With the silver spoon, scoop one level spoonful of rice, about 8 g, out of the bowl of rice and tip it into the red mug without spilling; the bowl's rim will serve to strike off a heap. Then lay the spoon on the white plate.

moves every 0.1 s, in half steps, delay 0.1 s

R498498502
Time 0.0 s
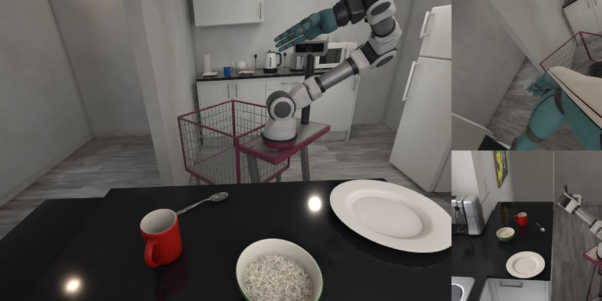C526 R545504448412537469475519595096t515488623i521606624m504606625r487607622e649523506

Re494488512
Re483466531
R500496504e474452543
Re468448543
R498498502t500503501i500497501m500496500r500497500e464448541
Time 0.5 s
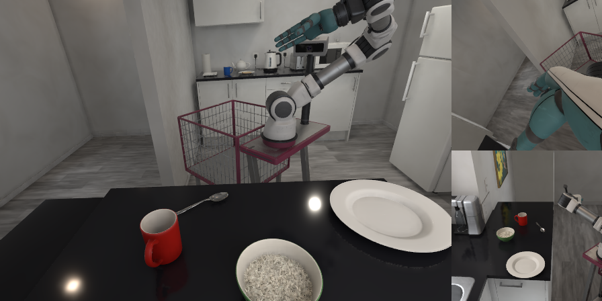C526 R545504448412537469475519595096t515488623i521606624m504606625r487607622e646517512

R492502498502496496500t500512501i500488501m500488500r500488500e463452529
R484506491506492492500m500488500r500488500e465458517
R471510483512488488500t500513500i500488500m500488500r500489500e460454508
R459516476517484483500t500511500i500490500m500488500r500488500
R453520470519480479500t500512500i500488500m500488500r500488500
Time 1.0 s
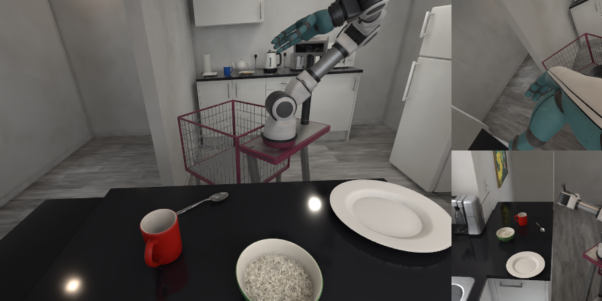C526 R541506445418546466470514594074t515502624i521591625m504592625r488593622e635504519

R451520468519478477500t500514500i500489500m500488500r500488500
R451522468519476477500t500511500i500489500m500488500r500488500
R451522468519476479500t500510500i500488500m500488500r500488500
R453522470519474479500t500509500i500489500m500489500r500489500
R455522470519474479500t500508500i500494500m500495500r500495500
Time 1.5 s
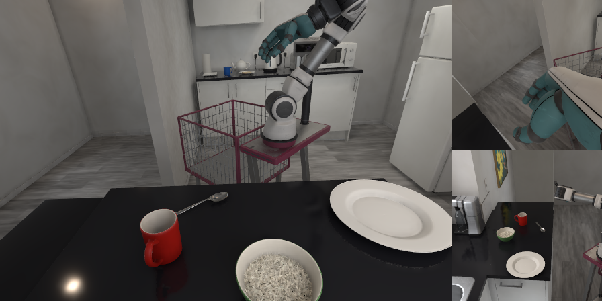C526 R528514435437568462452505588039t515519624i521573626m504573625r488573622e619489517

R455522472519474481500t500503500i500497500m500497500r500497500
R455524472517472481500t500499500i500498500
R457524474517472481500t500505499i500495499m500497499
R457524472517472481500t500502500i500498500m500499500r500499500
R457526474515472483500i500501500
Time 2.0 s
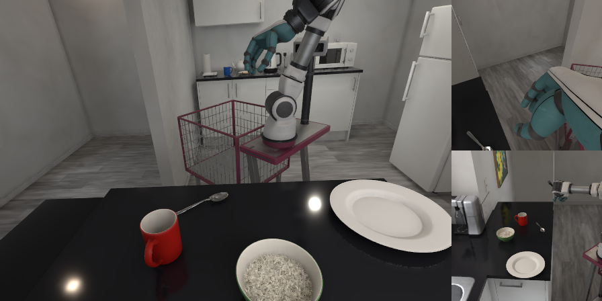C526 R517522426461584463431501573026t515526624i521566625m504567625r488569622e598478515

R457526474515470483500
R461526473515468483500
R461524473513468483500
R463526477513468485500
R463526477513468485500
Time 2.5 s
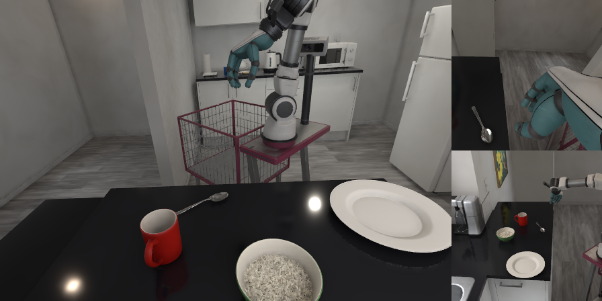C526 R507530418486594468414504550027t515526624i521568625m504568625r488568622e574472513

R465528475511468486500
R465528477512466488500
R465528477512466488500
R465528479510466488500
R469528479508466490500
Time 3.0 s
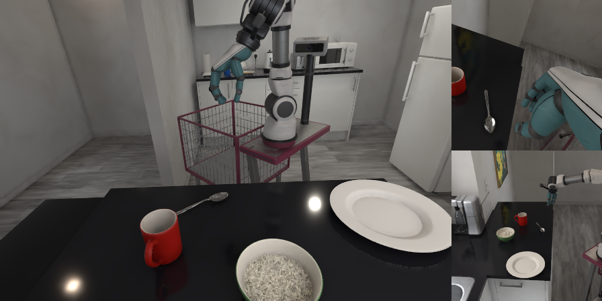C526 R498539411507598479403511522027t515526624i521568625m504568625r488568622e552471510

R471528479508464490500
R471528479508464490500e424514491
R471528481508464492500e422518493
R473528483506464492500
R475530483506464492500
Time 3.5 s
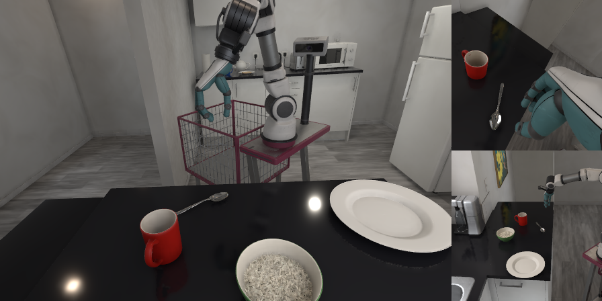C526 R490548405521598492403520489027t515526624i521568625m504568625r488568622e532474507

R475530483504464492500
R475530483504464492500
R477530487504464494500e430532495
R479530485502462494500e430534495
R479530487500462494500e434536495
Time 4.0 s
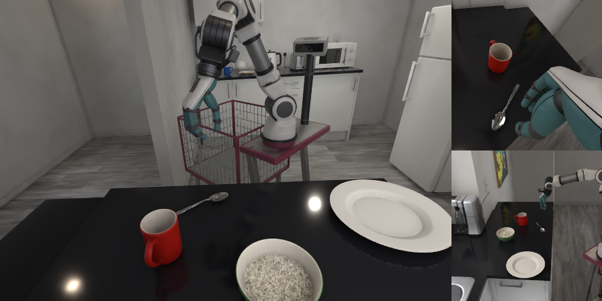C526 R484557400528596506414528458027t515526624i521568625m504568625r488568622e513481505

R481530487500462496500e436538494
R484530489500464496500e438540494
R484530489498462496500e440542494
R484530491498462498500e444542496
R486532491498462498500e444546496
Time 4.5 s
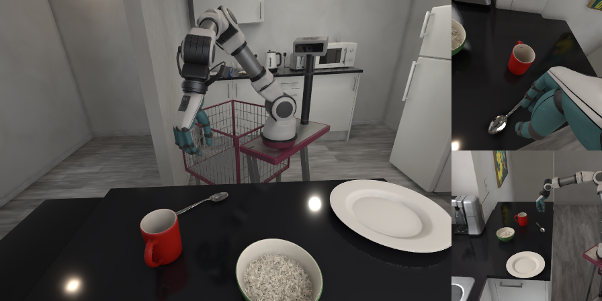C526 R479566396528595516436531430027t515526624i521568625m504568625r488568622e496491504

R488532490496464496500e446548496
R488532492494464498500e448548498
R490532494494462498500e448550500
R492532494494462498500e452552500
R492532494492464500500e454552500
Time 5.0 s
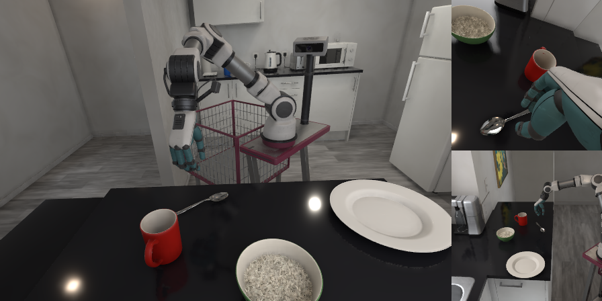C526 R476576394523595521465529411027t515526624i521568625m504568625r488568622e482504503

R492532496490464500500
R492532498490464500500
R494530498490464500500
R496532498488464502500
R496532498488464502500
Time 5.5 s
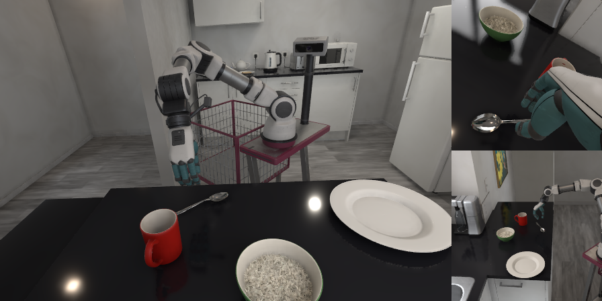C526 R473586392515597520498520402027t515526624i521568625m504568625r488568622e471518504

R496532500488464502500e462566505
R496534502486464503500
R498532504486468503500
R500528504486470503500
R500524504488474502500
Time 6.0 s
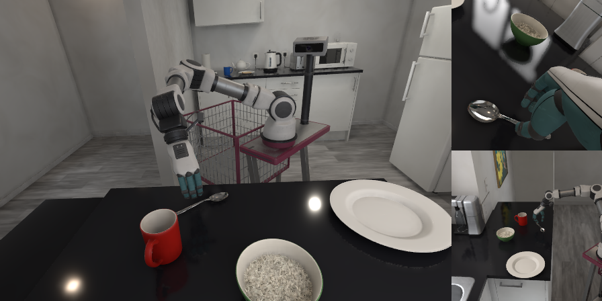C526 R472595391507599511530508405027t515526624i521568625m504568625r488568622e461534506

R500516502492482502500
R500506502496490500500
hold
hold
hold
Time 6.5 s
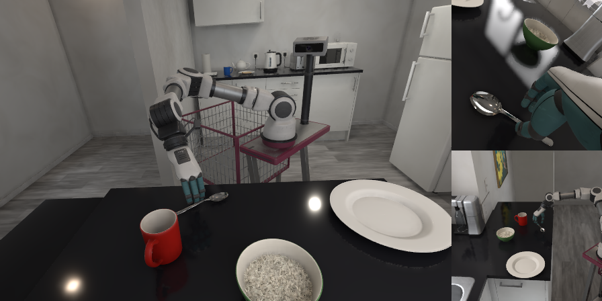C526 R472599391505600506541504409027t515526624i521568625m504568625r488568622e458542507

hold
hold
R500494506
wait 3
Ri500499500m500492501
Rm500486494
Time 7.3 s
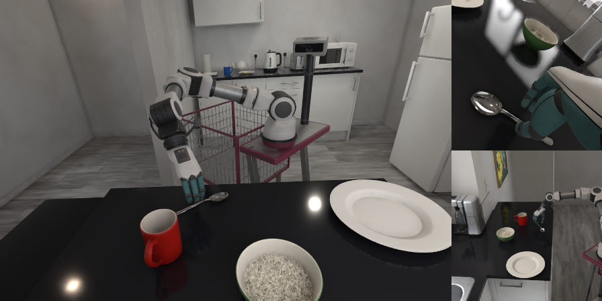C526 R472599391505600507541504409027t515526624i521568625m504568625r488568622e458541507

Rm501486494
Rm501486493
Rm501487492
Rm500488491
Rm500488491
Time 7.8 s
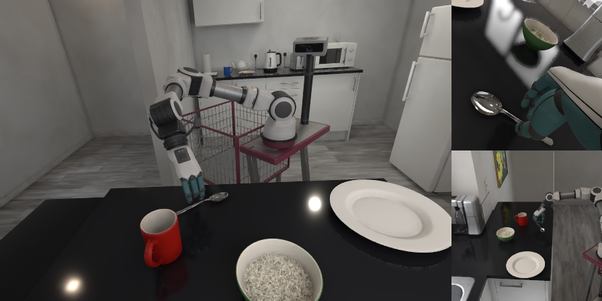C526 R472599391505600507541504409015t515526625i521567625m506545616r488568622e458541507

Rm499489490
Rm501490489
Rm500493491
Rm501496492
Rm500498494
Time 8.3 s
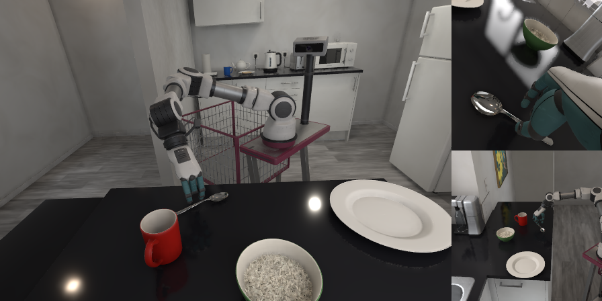C526 R472599391505600507541504409008t515526625i521567625m505531601r488568622e458541507

Rm500498494
R500502502m500499494
R500510502m500499494
R500518502498500500500m500500495
R500522504m500500495e494518500
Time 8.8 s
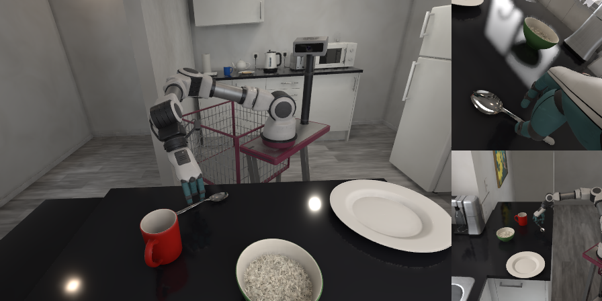C526 R472601391505600506541504409008t515525625i521567625m505530593r488568622e458542507

R500522504m500500495e494518500
R500518502m500500495e496514498
R500512502m500501495e498510498
R500508502m500501496e498508498
Rm500501496e498506498
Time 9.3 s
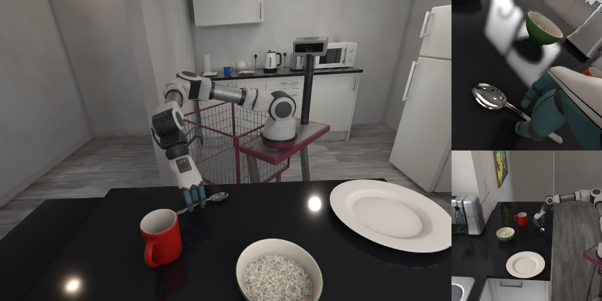C526 R472606391505600506541503409008t515526625i521567625m505530585r488568622e457545507

Rm500502496
R500498504m500502496
Rm500502496
Rm500502496
R500496502m500502496
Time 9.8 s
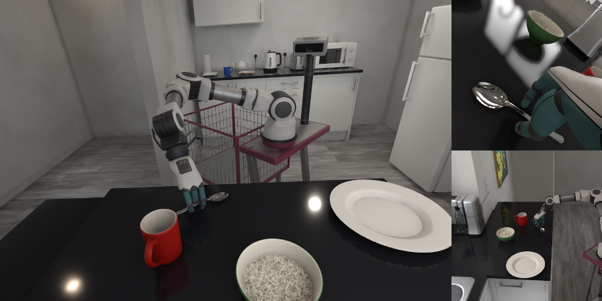C526 R472607391505600506541503409009t515526625i521567625m505533578r488568622e457546507

R500498502m500502496
R500500502
R500502502
R500502504
R500502504
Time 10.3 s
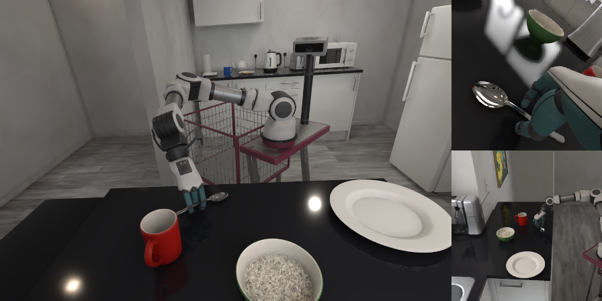C526 R472608391505600506541503409010t515526625i521567625m505535574r488568622e457546507

R500502502
R500496502i500501500
Ri500502500
Ri500502500
hold
Ri500499500
Ri500499500
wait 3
R500494502
hold
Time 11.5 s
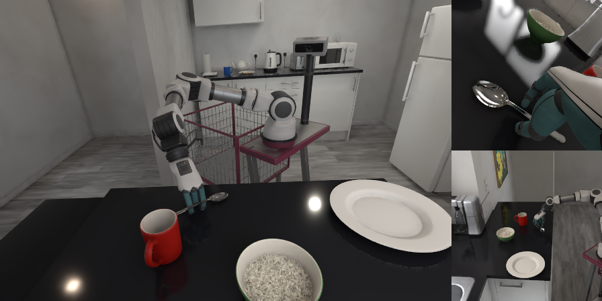C526 R472608391505600506541503409010t515526625i521567625m505535574r488568622e457546507

hold
Rt500503500i500499500
Rt500515499i500490499r500494500
Rt500515499
Ri500490498
Ri500489497
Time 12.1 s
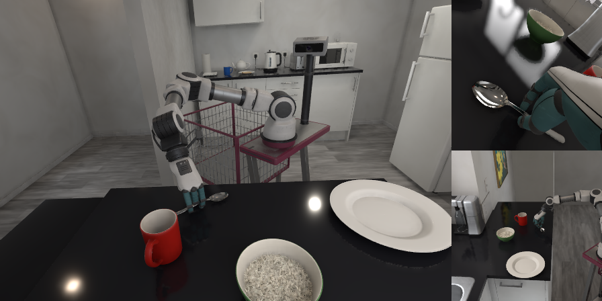C526 R472608391505600506541503409000t515538624i521559625m505535574r488563622e457546507

Rt500504500i500489497
Rt501505499i500490497
Rt501505499i499490496
Rt501502499i499494497
Ri499497498
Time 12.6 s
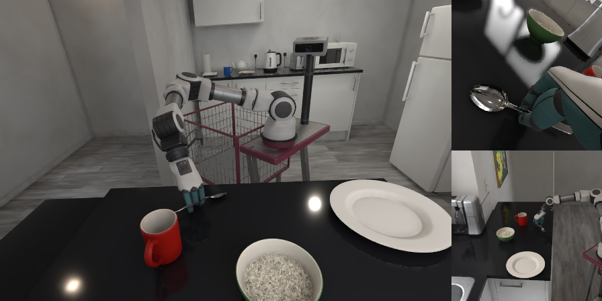C526 R472608391505600506541503409000t515540624i521549622m505535574r488562622e457546507

Rt501502499i499498499
hold
hold
Ri500498499
R500494504
R500488504
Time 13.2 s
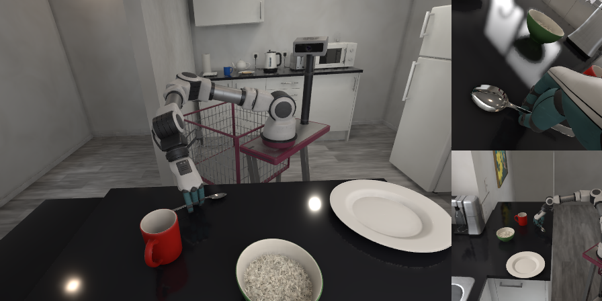C526 R472608391505600506541503409000t515539624i520549622m505535574r488562622e457546507

R500480502500502498500
R500472502502502494500
R498466502502500488500
R496462502503500480500
R496462502505502474500
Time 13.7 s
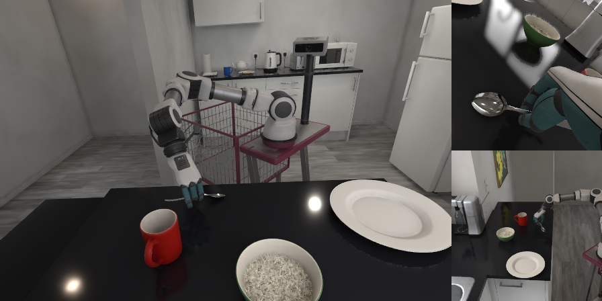C526 R472603391510599507540502409000t515539624i521550622m505535574r488562622e457545507

R496466502505502474500
R496470502503502478500
R498476502503500482500
R500484502502500488500m500500501
hold
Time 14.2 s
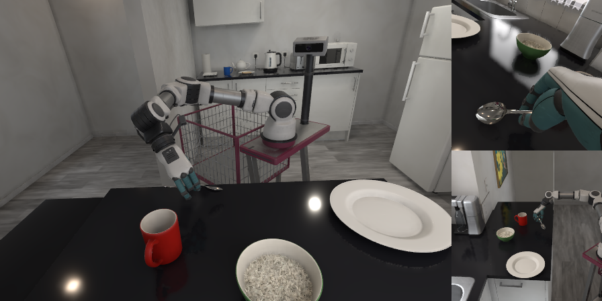C526 R472595391531595510539497408000t515539624i521550622m505535574r488562622e456550504

R498494504
hold
Rm501499499
hold
Rt505521491i500494496r501486494
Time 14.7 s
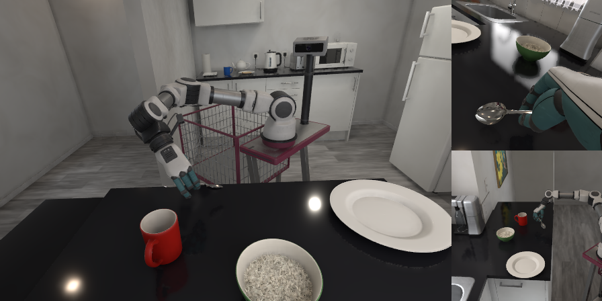C526 R472594391533594510539496408000t515539624i521550622m506535574r488562622e456551504

hold
Ri499493496r501486493
Ri499490494m499501500r501487492
Rt504515493m499501501r501489492
Rm498501502r501492493
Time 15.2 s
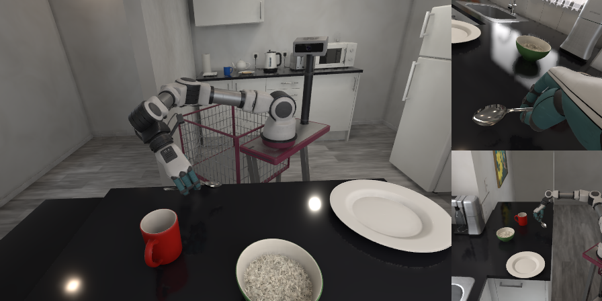C526 R472594391533594510539497408000t515545622i521552622m506535573r489545614e456551504

Rr501494493
Rm500500503r501494493
Rm501500503r502494493
Rm502500503r502496494
Rm503501503r501498495
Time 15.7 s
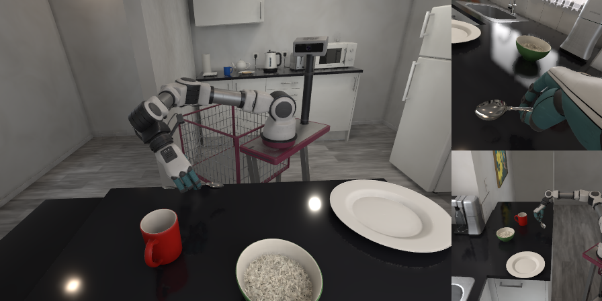C526 R472594391533594510539497408000t515545622i523552621m505535574r490535604e456551504

Rr500500496
Rr499502498
Ri498501502m500503510r500492490
Rm499503510r499492489
Ri498501502m498503510
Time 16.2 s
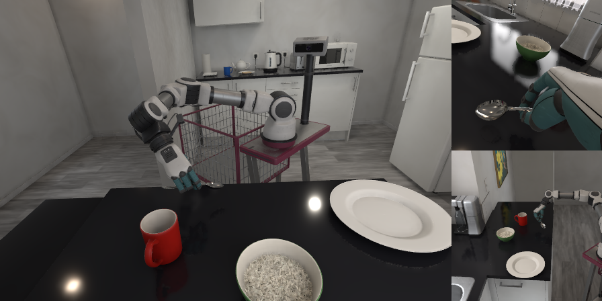C526 R472594391533594510539497408000t515545622i523553622m508535575r491535599e456551504

Rt505517491i499500501m498504510r498493489
Rt507525486i499498500r499493489
Rt508526484i500495500m499504510
Rt508526483i500492499
Rt507526482i500489498m501504511
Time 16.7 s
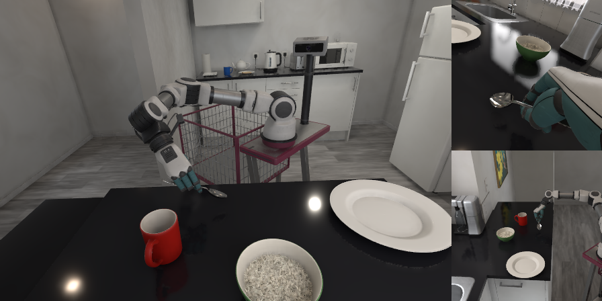C526 R472594391533594510539497408000t518553619i520563627m505536575r490530593e456551504

Rt506525482i500487497
hold
hold
R504482498502508502500e502490498
R508464492502516504500
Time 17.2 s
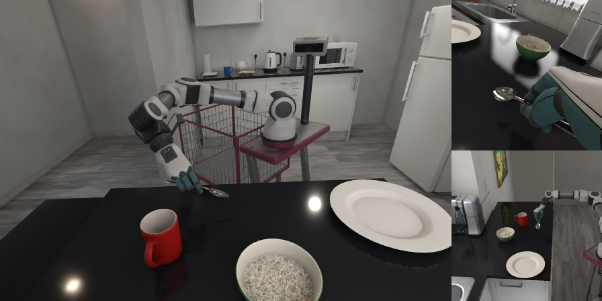C526 R472594391533594510539497408000t521555618i521565628m507536575r490530593e456551504

R517446481504524506500
R525438471506532508500
R534440457506534510500
R544444442506534512500
R549454434509534514500e560414440
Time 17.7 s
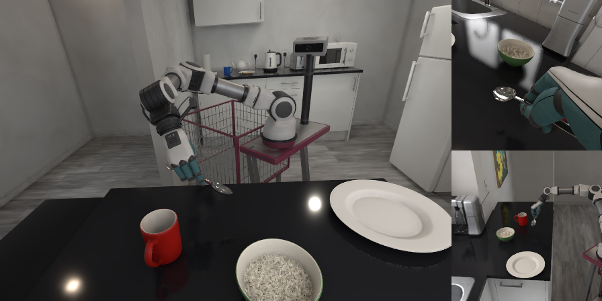C526 R477581384529595508516503401000t521555618i521565628m507537575r490530593e463533502

R553462428509534516500e569420427
R555472426509534516500e577430419
R555478426511534516500e583442411
R551488430513532516500e582460407
R551494430515532515500e584474403
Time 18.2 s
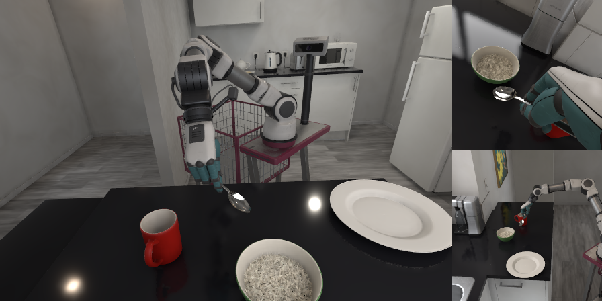C526 R491573364519598510483513402000t521555618i521565628m507537575r490530593e482513482

R544500440515532515500e578490407
R540504446515532515500e575504409
R534510455517530515500e567516413
R525516465517528513500
R517514477512522512500
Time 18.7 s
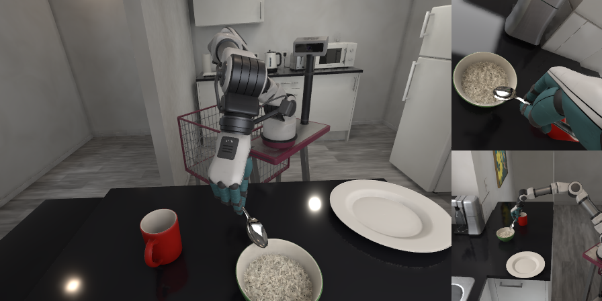C526 R502575347509597521453523415000t521555618i521565628m507537576r490530593e503510457

R514510487510516508500
R506504496504508504500
R500498502500502502500
R500494504
hold
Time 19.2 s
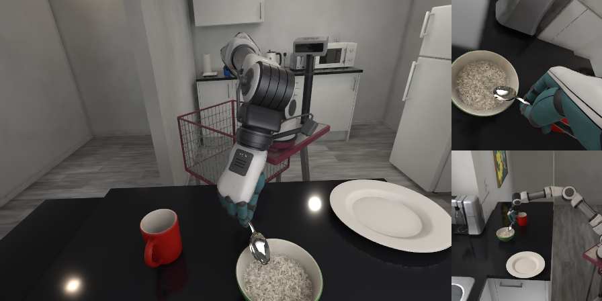C526 R505577343507596527441526423000t521555618i521565628m507537576r490530593e510514449

R500498502
R498506504502498502500
R500516504504494504500
R502522500504494502500
R504524496
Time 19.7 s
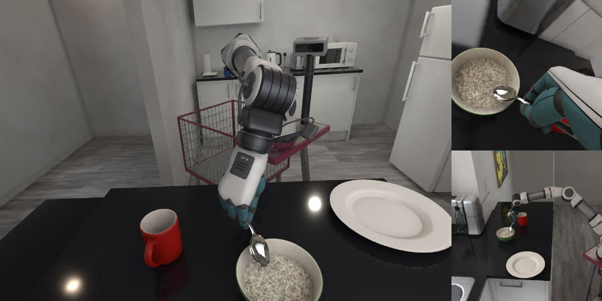C526 R505580344505596529442526423000t521555618i521565628m507537576r490530593e510514448

R506524494
R510522494
R510520492
R510520492
R510520490496500498500
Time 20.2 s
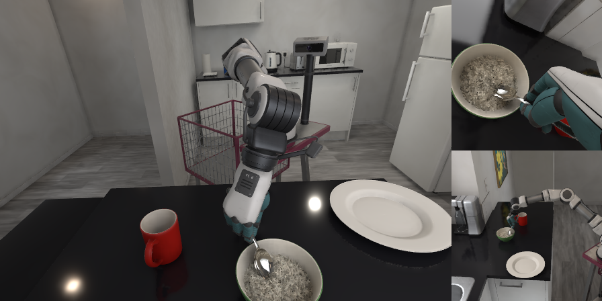C526 R506587341504595530443527422000t522555618i521565628m507537576r490530593e511518444

R512520490494500496500e490518492
R512516488488500490500
R512512488483500487500
R512508488479500485500
R512504490477500483500
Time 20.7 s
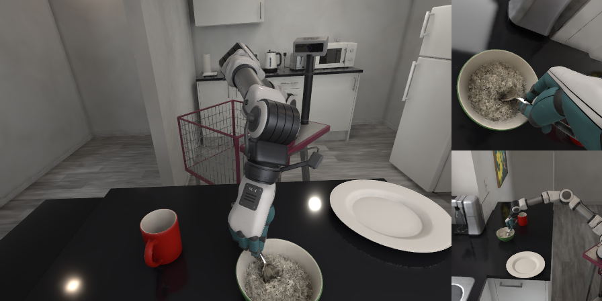C526 R509592337510597521445523420000t522556618i521565628m507537576r490530593e508520444

R508492494479500485500
R506480498483500487500
R502474502
R498470504496500496500
R498470506496500496500
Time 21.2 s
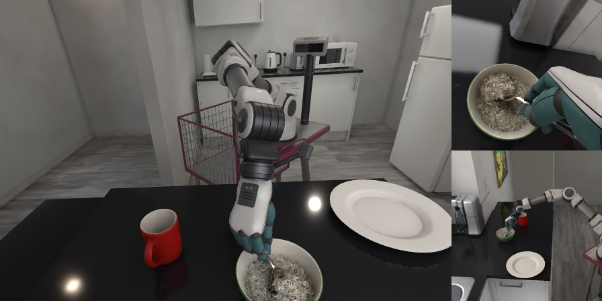C526 R512591334522597506447517417000t522555618i521565628m507537576r490530593e503518450

R494476510492500494500
R492488510486500491500
R494496510479500485500e461502534
R494500512475500481500
R494502512475500481500
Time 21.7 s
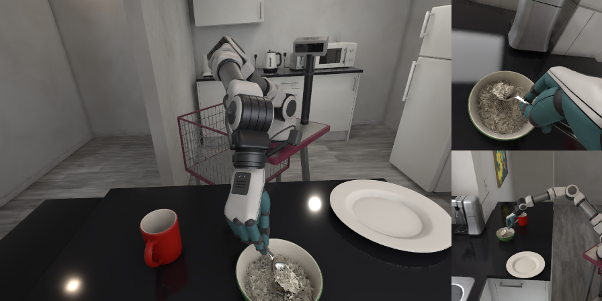C526 R511587335530595496448513415000t522556618i521565628m507537576r490530593e498516456

R494504510475500481500
R494504508475500481500
R496502508473500479500
R498500506473500479500
R498502504475500481500
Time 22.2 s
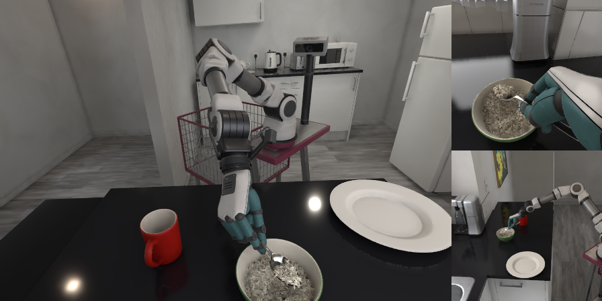C526 R510588336546585475450502414000t522555618i521565628m507537576r490530593e489517466

R500502504475500481500
R502498504475500479500
R500496504475500481500
R500496502479500485500
R500494502484500489500
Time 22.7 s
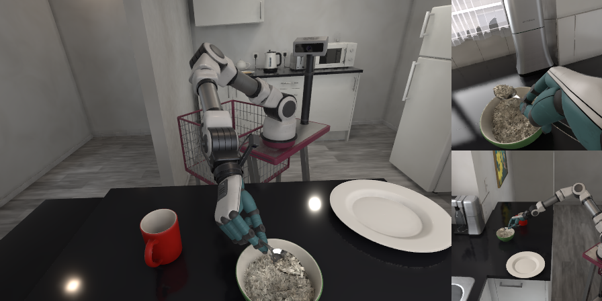C526 R511589336560568457449491415000t522556618i521565628m507537576r490530593e483520470

hold
R500496504498500498500
hold
hold
hold
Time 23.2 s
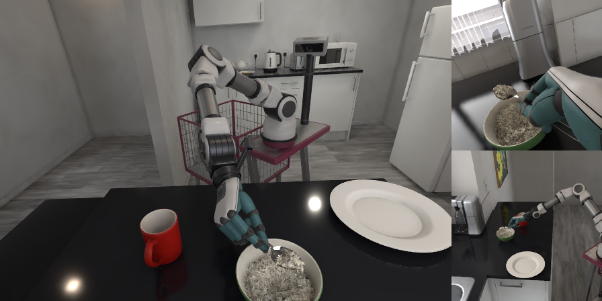C526 R511588335563561452448488415000t522556618i521565628m507537576r490530593e482522470

hold
hold
hold
hold
hold
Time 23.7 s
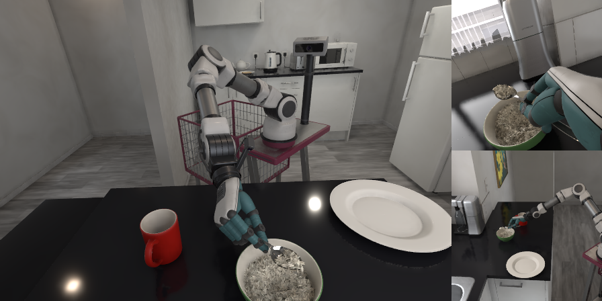C526 R511588335563561452448488415000t522556618i521565628m507537576r490530593e482522470

hold
hold
hold
hold
hold
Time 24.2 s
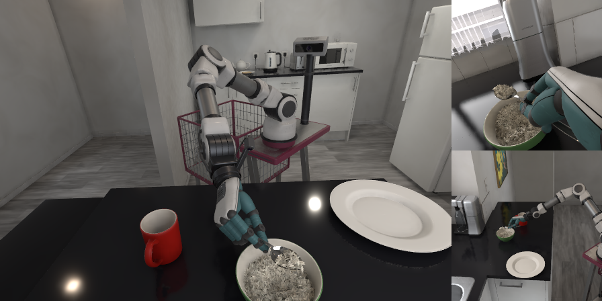C526 R511588335563561452448488415000t522556618i521565628m507537576r490530593e482522470

hold
hold
hold
hold
hold
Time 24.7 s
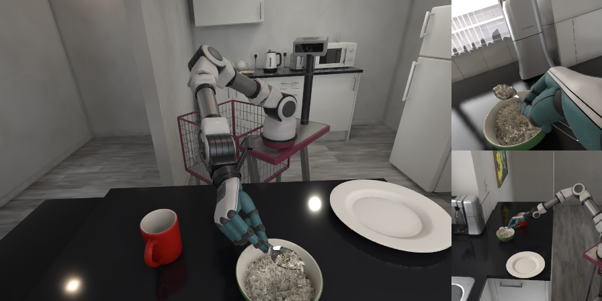C526 R511588335563561452448488415000t522556618i521565628m507537576r490530593e482522470

hold
hold
hold
hold
hold
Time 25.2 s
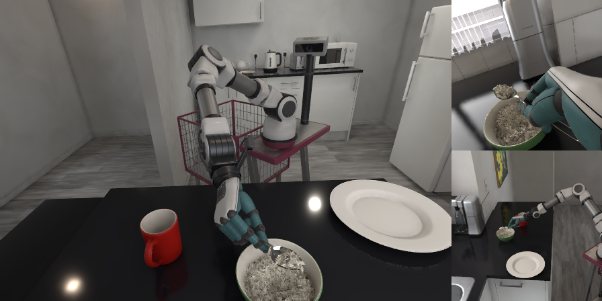C526 R511588335563561452448488415000t522556618i521565628m507537576r490530593e482522470

hold
hold
hold
hold
hold
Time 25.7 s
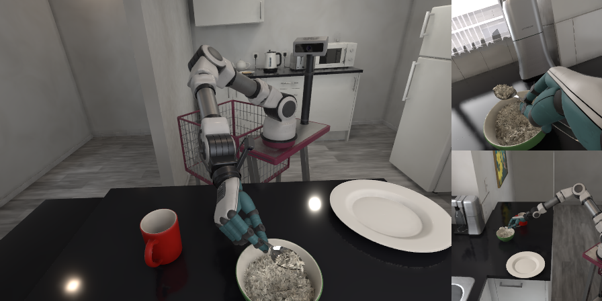C526 R511588335563561452448488415000t522556618i521565628m507537576r490530593e482522470

hold
hold
hold
hold
hold
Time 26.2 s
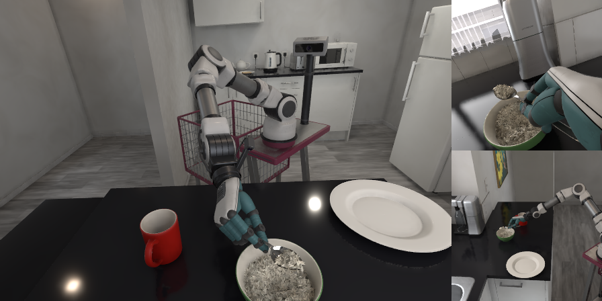C526 R511588335563561452448488415000t522556618i521565628m507537576r490530593e482522470

hold
hold
hold
hold
hold
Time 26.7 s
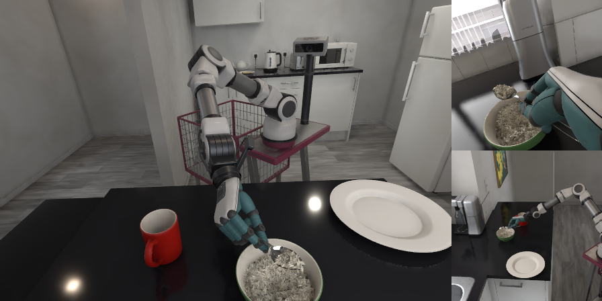C526 R511588335563561452448488415000t522556618i521565628m507537576r490530593e482522470

hold
hold
hold
hold
hold
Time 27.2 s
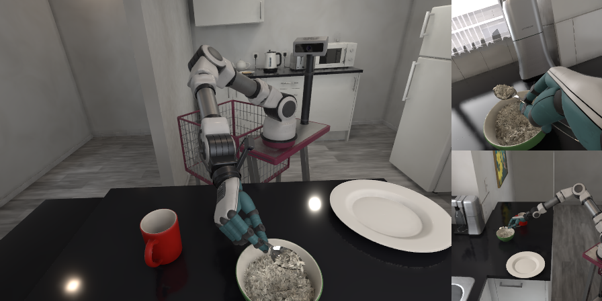C526 R511588335563561452448488415000t522556618i521565628m507537576r490530593e482522470

hold
hold
hold
hold
hold
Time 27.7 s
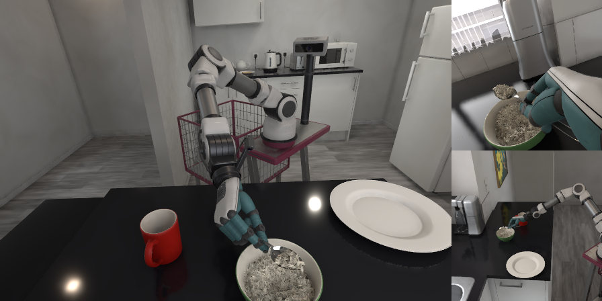C526 R511588335563561452448488415000t522556618i521565628m507537576r490530593e482522470

hold
hold
hold
hold
hold
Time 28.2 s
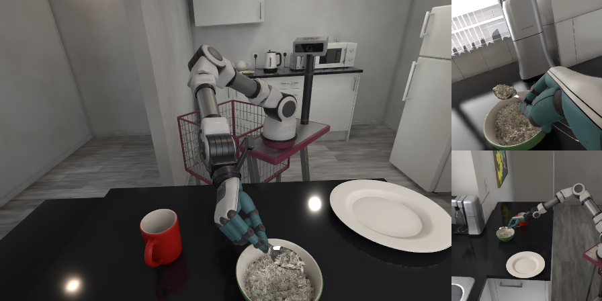C526 R511588335563561452448488415000t522556618i521565628m507537576r490530593e482522470

hold
hold
hold
hold
hold
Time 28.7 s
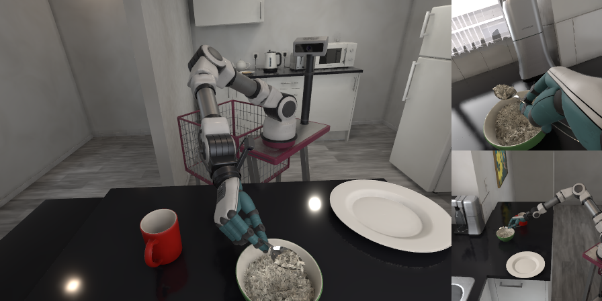C526 R511588335563561452448488415000t522556618i521565628m507537576r490530593e482522470

hold
hold
hold
hold
hold
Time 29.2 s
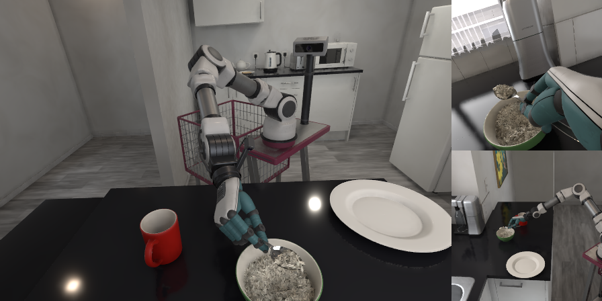C526 R511588335563561452448488415000t522556618i521565628m507537576r490530593e482522470

R494494506
R488492510498502500500
R481490517496504502500
R477488521496506502500e516472509
R467488525496506502500e513474514
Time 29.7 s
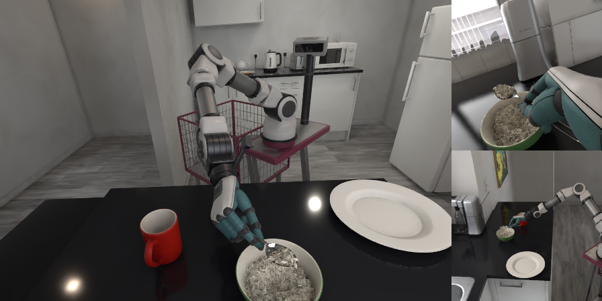C526 R508587337562561451447486416000t522556618i521565628m507537576r490530593e482520472

R459486530498508502500e505478520
R451484534498510502500e499482528
R449484536500510502500e495484532
R447484536500508502500e493488532
R443484538500510502500e491490534
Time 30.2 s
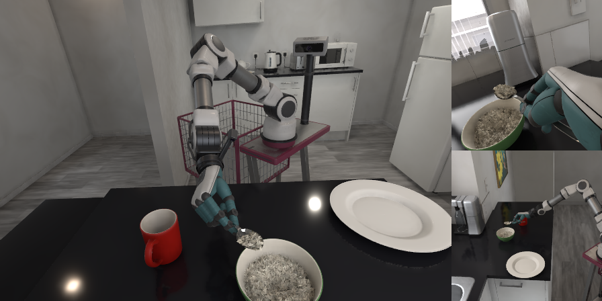C526 R496584344557561445441484421000t522556618i521565628m507537576r490530593e484512479

R444486540502510500500e489492536
R444488540502510500500e489492536
R444490540502510500500
R444492540500510500500
R443492538500510502500
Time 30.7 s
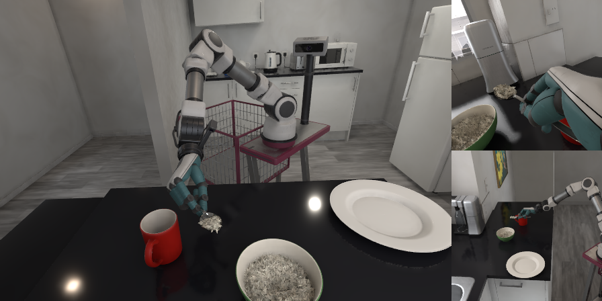C526 R481582354551562441434485427000t522556618i521565628m507537576r490530593e481510489

R443494538502510502500
R445496538502510500500
R447498538502510500500
R451500534502510502500
R457502530502508502500
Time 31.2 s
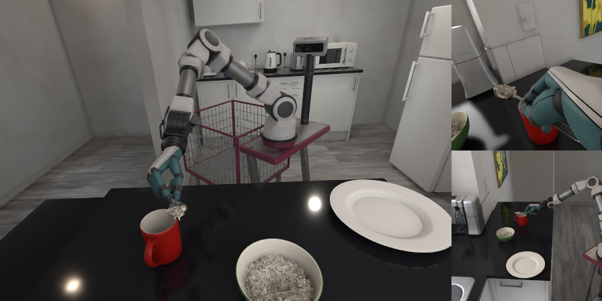C526 R465582364545564437427485433000t522556618i521565628m507537576r490530593e479509498

R461502528504508502500
R469500523504506502500
R479498517502504502500
R484498513502502500500
hold
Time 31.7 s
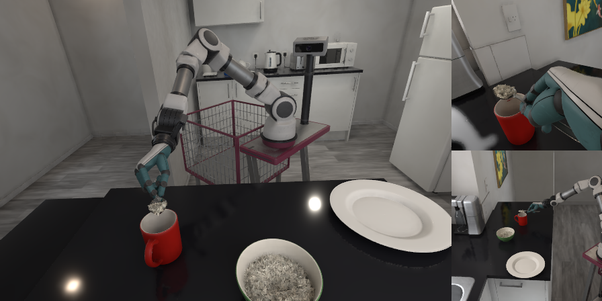C526 R455583370540566436423486437000t522556618i521565628m507537576r490530593e478508501

hold
hold
hold
hold
hold
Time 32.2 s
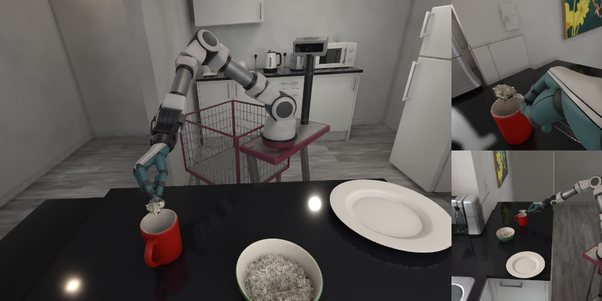C526 R454583370540567437423487437000t522556618i521565628m507537576r490530593e477509503

hold
hold
hold
hold
hold
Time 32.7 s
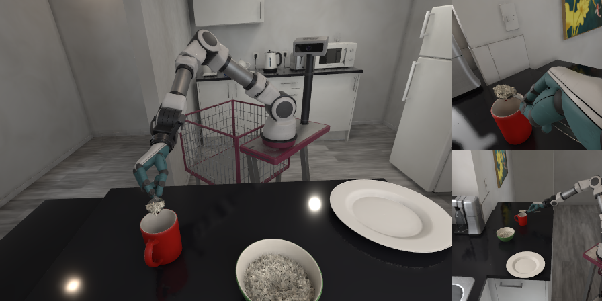C526 R454583370540567437423487437000t522556618i521565628m507537576r490530593e477509503

hold
hold
hold
hold
hold
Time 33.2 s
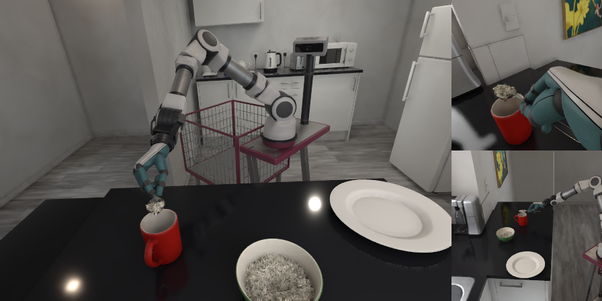C526 R454583370540567437423487437000t522556618i521565628m507537576r490530593e477509503

hold
hold
hold
hold
R500496502504500504500
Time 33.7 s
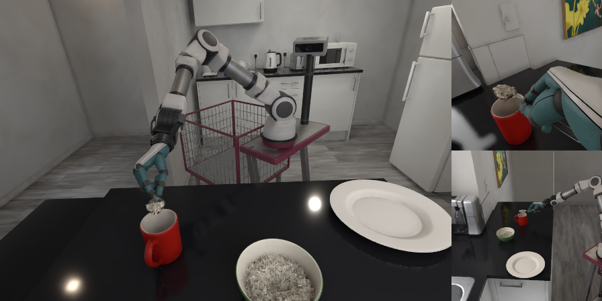C526 R454583370540567437423487437000t522556618i521565628m507537576r490530593e477509503

R500494502508500508500
R500492502513500514500
R498492502517500519500
R500492500521500523500
R500492500525498525500
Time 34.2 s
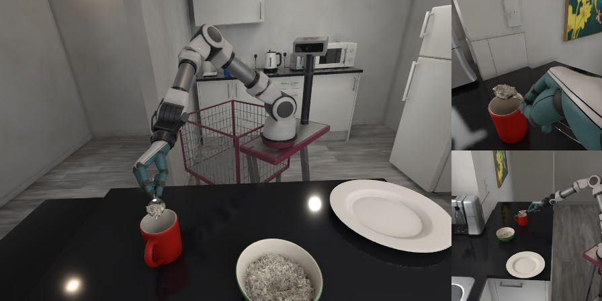C526 R454583370533576444425485436000t522556618i521565628m507537576r490530593e483504499

R500490500523496527500
R498490500521494527500
R500488498519492529500
R496488498517490531500
R500486496515488531500e539482468
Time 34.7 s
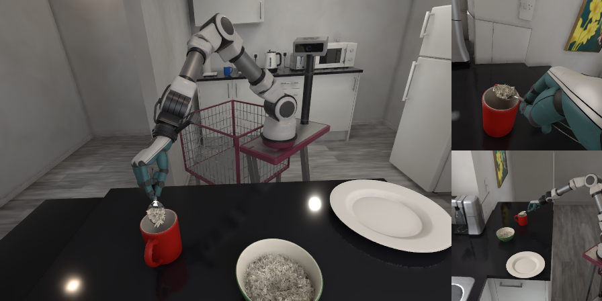C526 R453582370514592462432481429000t522556618i521565628m507537576r490530593e494497491

R498488498513488532500e537486471
R498488496513488532500e541484468
R500488496513488532500e543486464
R500488498513486532500e545488466
R500488498513486530500e533492475
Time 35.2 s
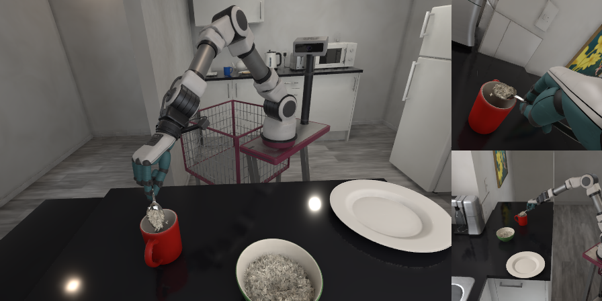C526 R451580369489596475448473419000t522556618i521565628m507537576r490530593e505492482

R500488498509484528500
R500490498507480530500
R500492498505478528500
R500490496505476528500
R500490496505476528500
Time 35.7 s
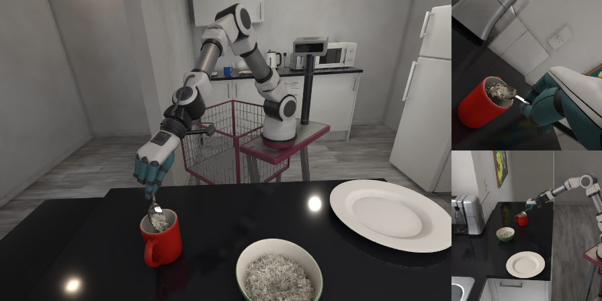C526 R450578368466592480470469410000t522556618i521565628m507537576r490530593e505492482

R500490496505476528500
R498490498503476526500
R500490498503476526500
R498492498503480524500
R500492498503482520500
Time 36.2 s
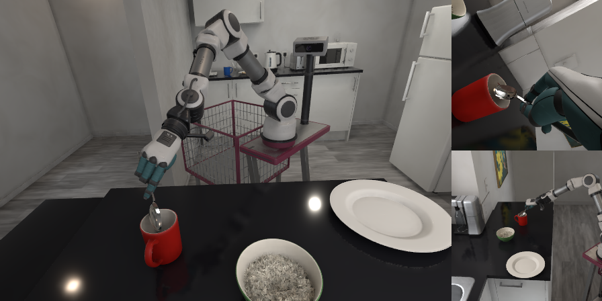C526 R449576366449582474500470405000t522556618i521565628m507537576r490530593e497496488

R500494500503484516500
R500494502502490512500
hold
R500496502500498500500
hold
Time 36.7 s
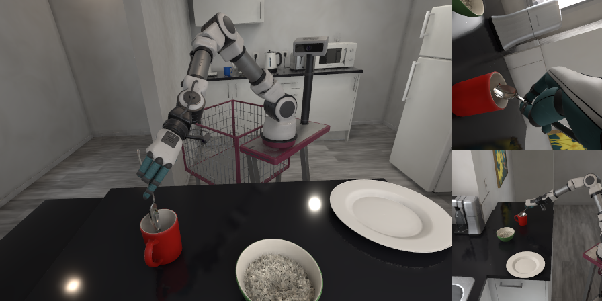C526 R449575365441575470514473405000t522556618i521565628m507537576r490530593e494497489

hold
R500488508496506496500
R502476510494510490500
R508466512491516482500
R517460513489520476500
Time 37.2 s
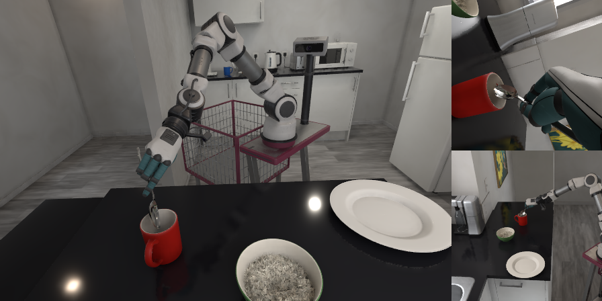C526 R449573365443577470510471405000t522556618i521565628m507537576r489530593e494496491

R529462515491522472500
R545468512493522470500
R568476509495518472500
R587484513495518472500
R599490512497516476500
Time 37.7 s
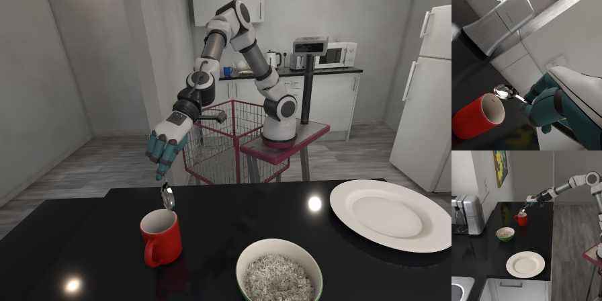C526 R461565368459587473484464408000t522556618i521565628m507537576r489530593e509487491

R603496512497512478500
R608498510497512478500
R607500512499510478500
R606502510499508480500
R607504512499508482500
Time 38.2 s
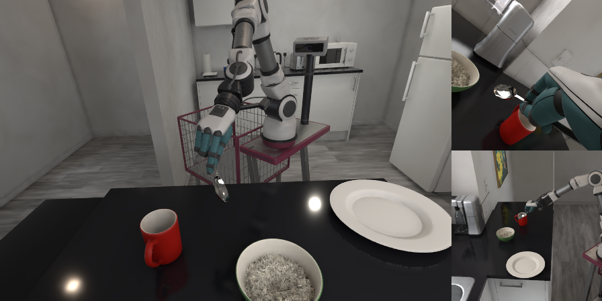C526 R489565370475594475465467412000t523556618i521565628m507537576r489530593e524480492

R604506510499508482500
R606508510499508482500
R602510510499508482500
R606512510499506482500
R604512508499506482500
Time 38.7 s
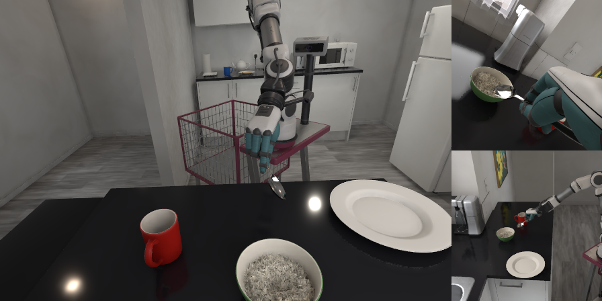C526 R519568373490596475453474416000t523556618i521565628m507537576r489530593e535476492

R604514508499506482500e509502486
R604518510499506482500e505504482
R602522510499506480500e505506478
R604522510499506480500e507508472
R602526510501506480500
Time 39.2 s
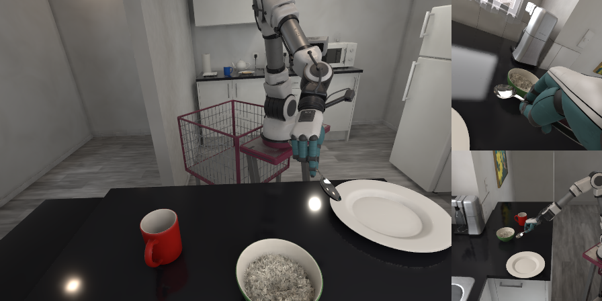C526 R548574374505597475444482419000t523556618i521565628m507537575r489530593e539477489

R600530508501506478500
R598534508501506478500
R596542508501506478500
R590548509499506476500e494528440
R576548507499504478500
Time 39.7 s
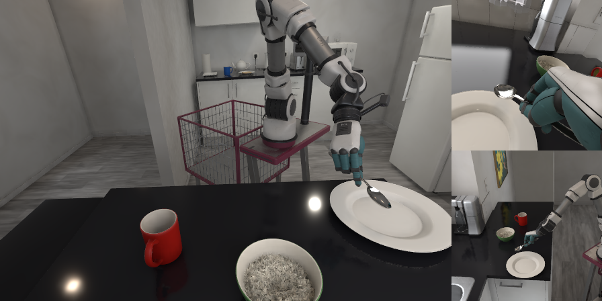C526 R577584376523594475437495423000t523556618i521565628m507537575r489530593e540480478

R562546506501502482500
R546544506502502490500
R528538505500502496500
R520534505
R516532503
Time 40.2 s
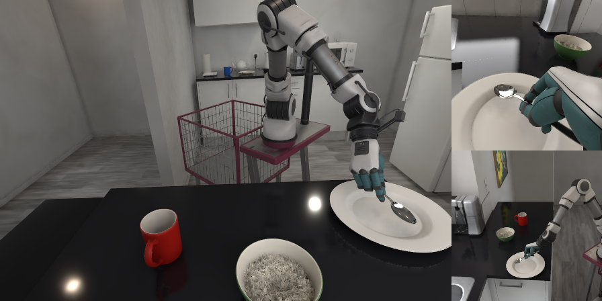C526 R592597377534591474434503425000t523556618i521565628m507537575r489530593e540488464

R512522504
R508514504
R504506504
hold
hold
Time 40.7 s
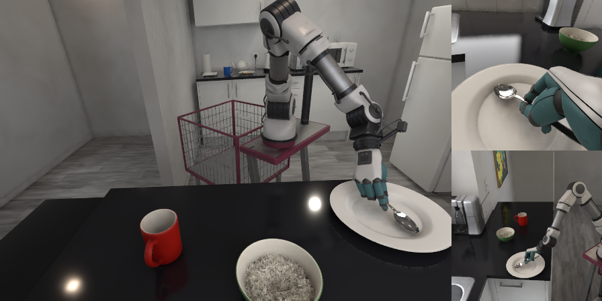C526 R596603377534590474434504425000t523556618i521565628m507537575r489530593e541492458

hold
Rt491479507i500509500m497499491r500508510
Rt490475507i500508500
Rt489473507i499507500r500509510
R500496502t496476503i500505500m499500496r500510509
Rt500482501i500501500m500500502r500511509
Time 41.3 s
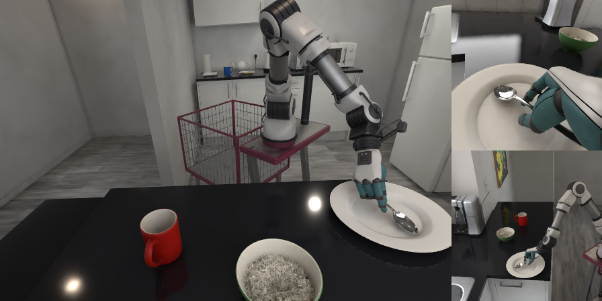C526 R595603377534590474434504425004t514535624i521572628m505536567r489537603e541492458

Rt503491500i501499500m501500503r500512508
Ri500498500r500512507
Rt502501500m501500502r500511506
Rr500508505
Rr500505504
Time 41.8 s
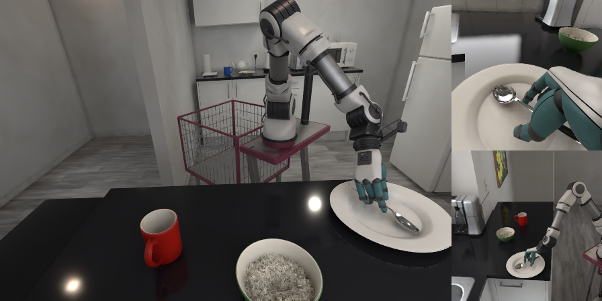C526 R595603377534590474434504425019t515520625i521572628m505536570r489555615e541492458

Rr500504503
Rt500501499i500501499r500504503
R500494502i500500497m500501518r498512503
R500486502t499489499i500512497m499534551r498523502
R500476504t499483499i500517498m499546550r499521501
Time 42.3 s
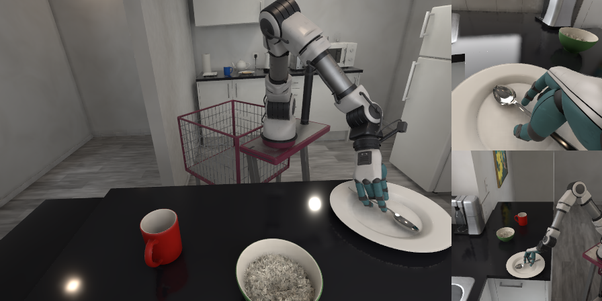C526 R595603377534590474434504425017t516521625i521572627m506535574r489564621e541492458

R500462506t500485500r500514500
R498448510i500508500r500509499e499476536
R497438518t500497500m499514502
R493428524
R495424530
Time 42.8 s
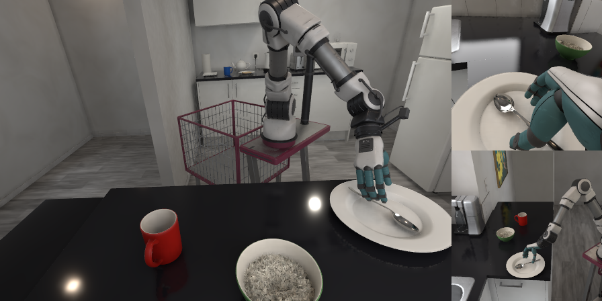C526 R595593379534590474434504425066t515505624i521589625m504582624r488588621e542486467

R493428532
R493442528
R497460520e506484540
R496478510
R498490504
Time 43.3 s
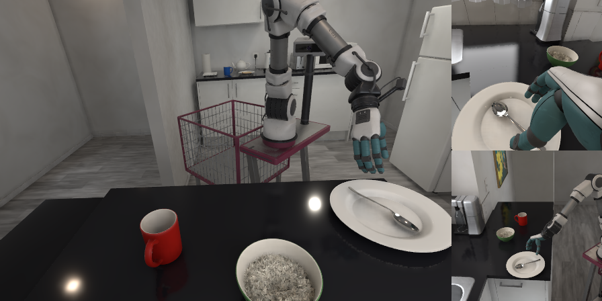C526 R593577385534590474434504425070t515505624i521589625m504589625r488589621e546477486

hold
hold
hold
hold
hold
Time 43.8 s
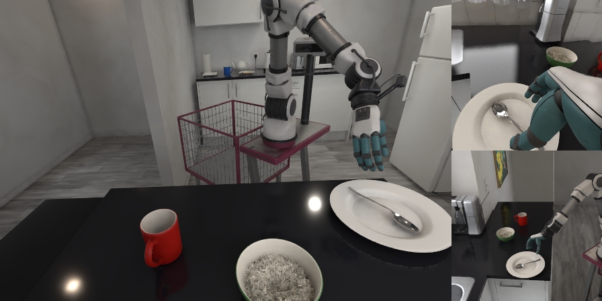C526 R593576385534590474434504425070t515505624i521589625m504589625r488589621e546476486

hold
hold
hold
hold
hold
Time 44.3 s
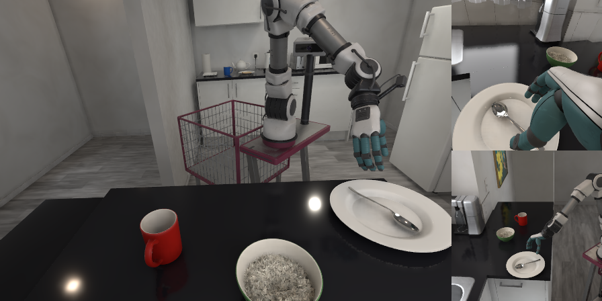C526 R593576385534590474434504425070t515505624i521589625m504589625r488589621e546476486

done
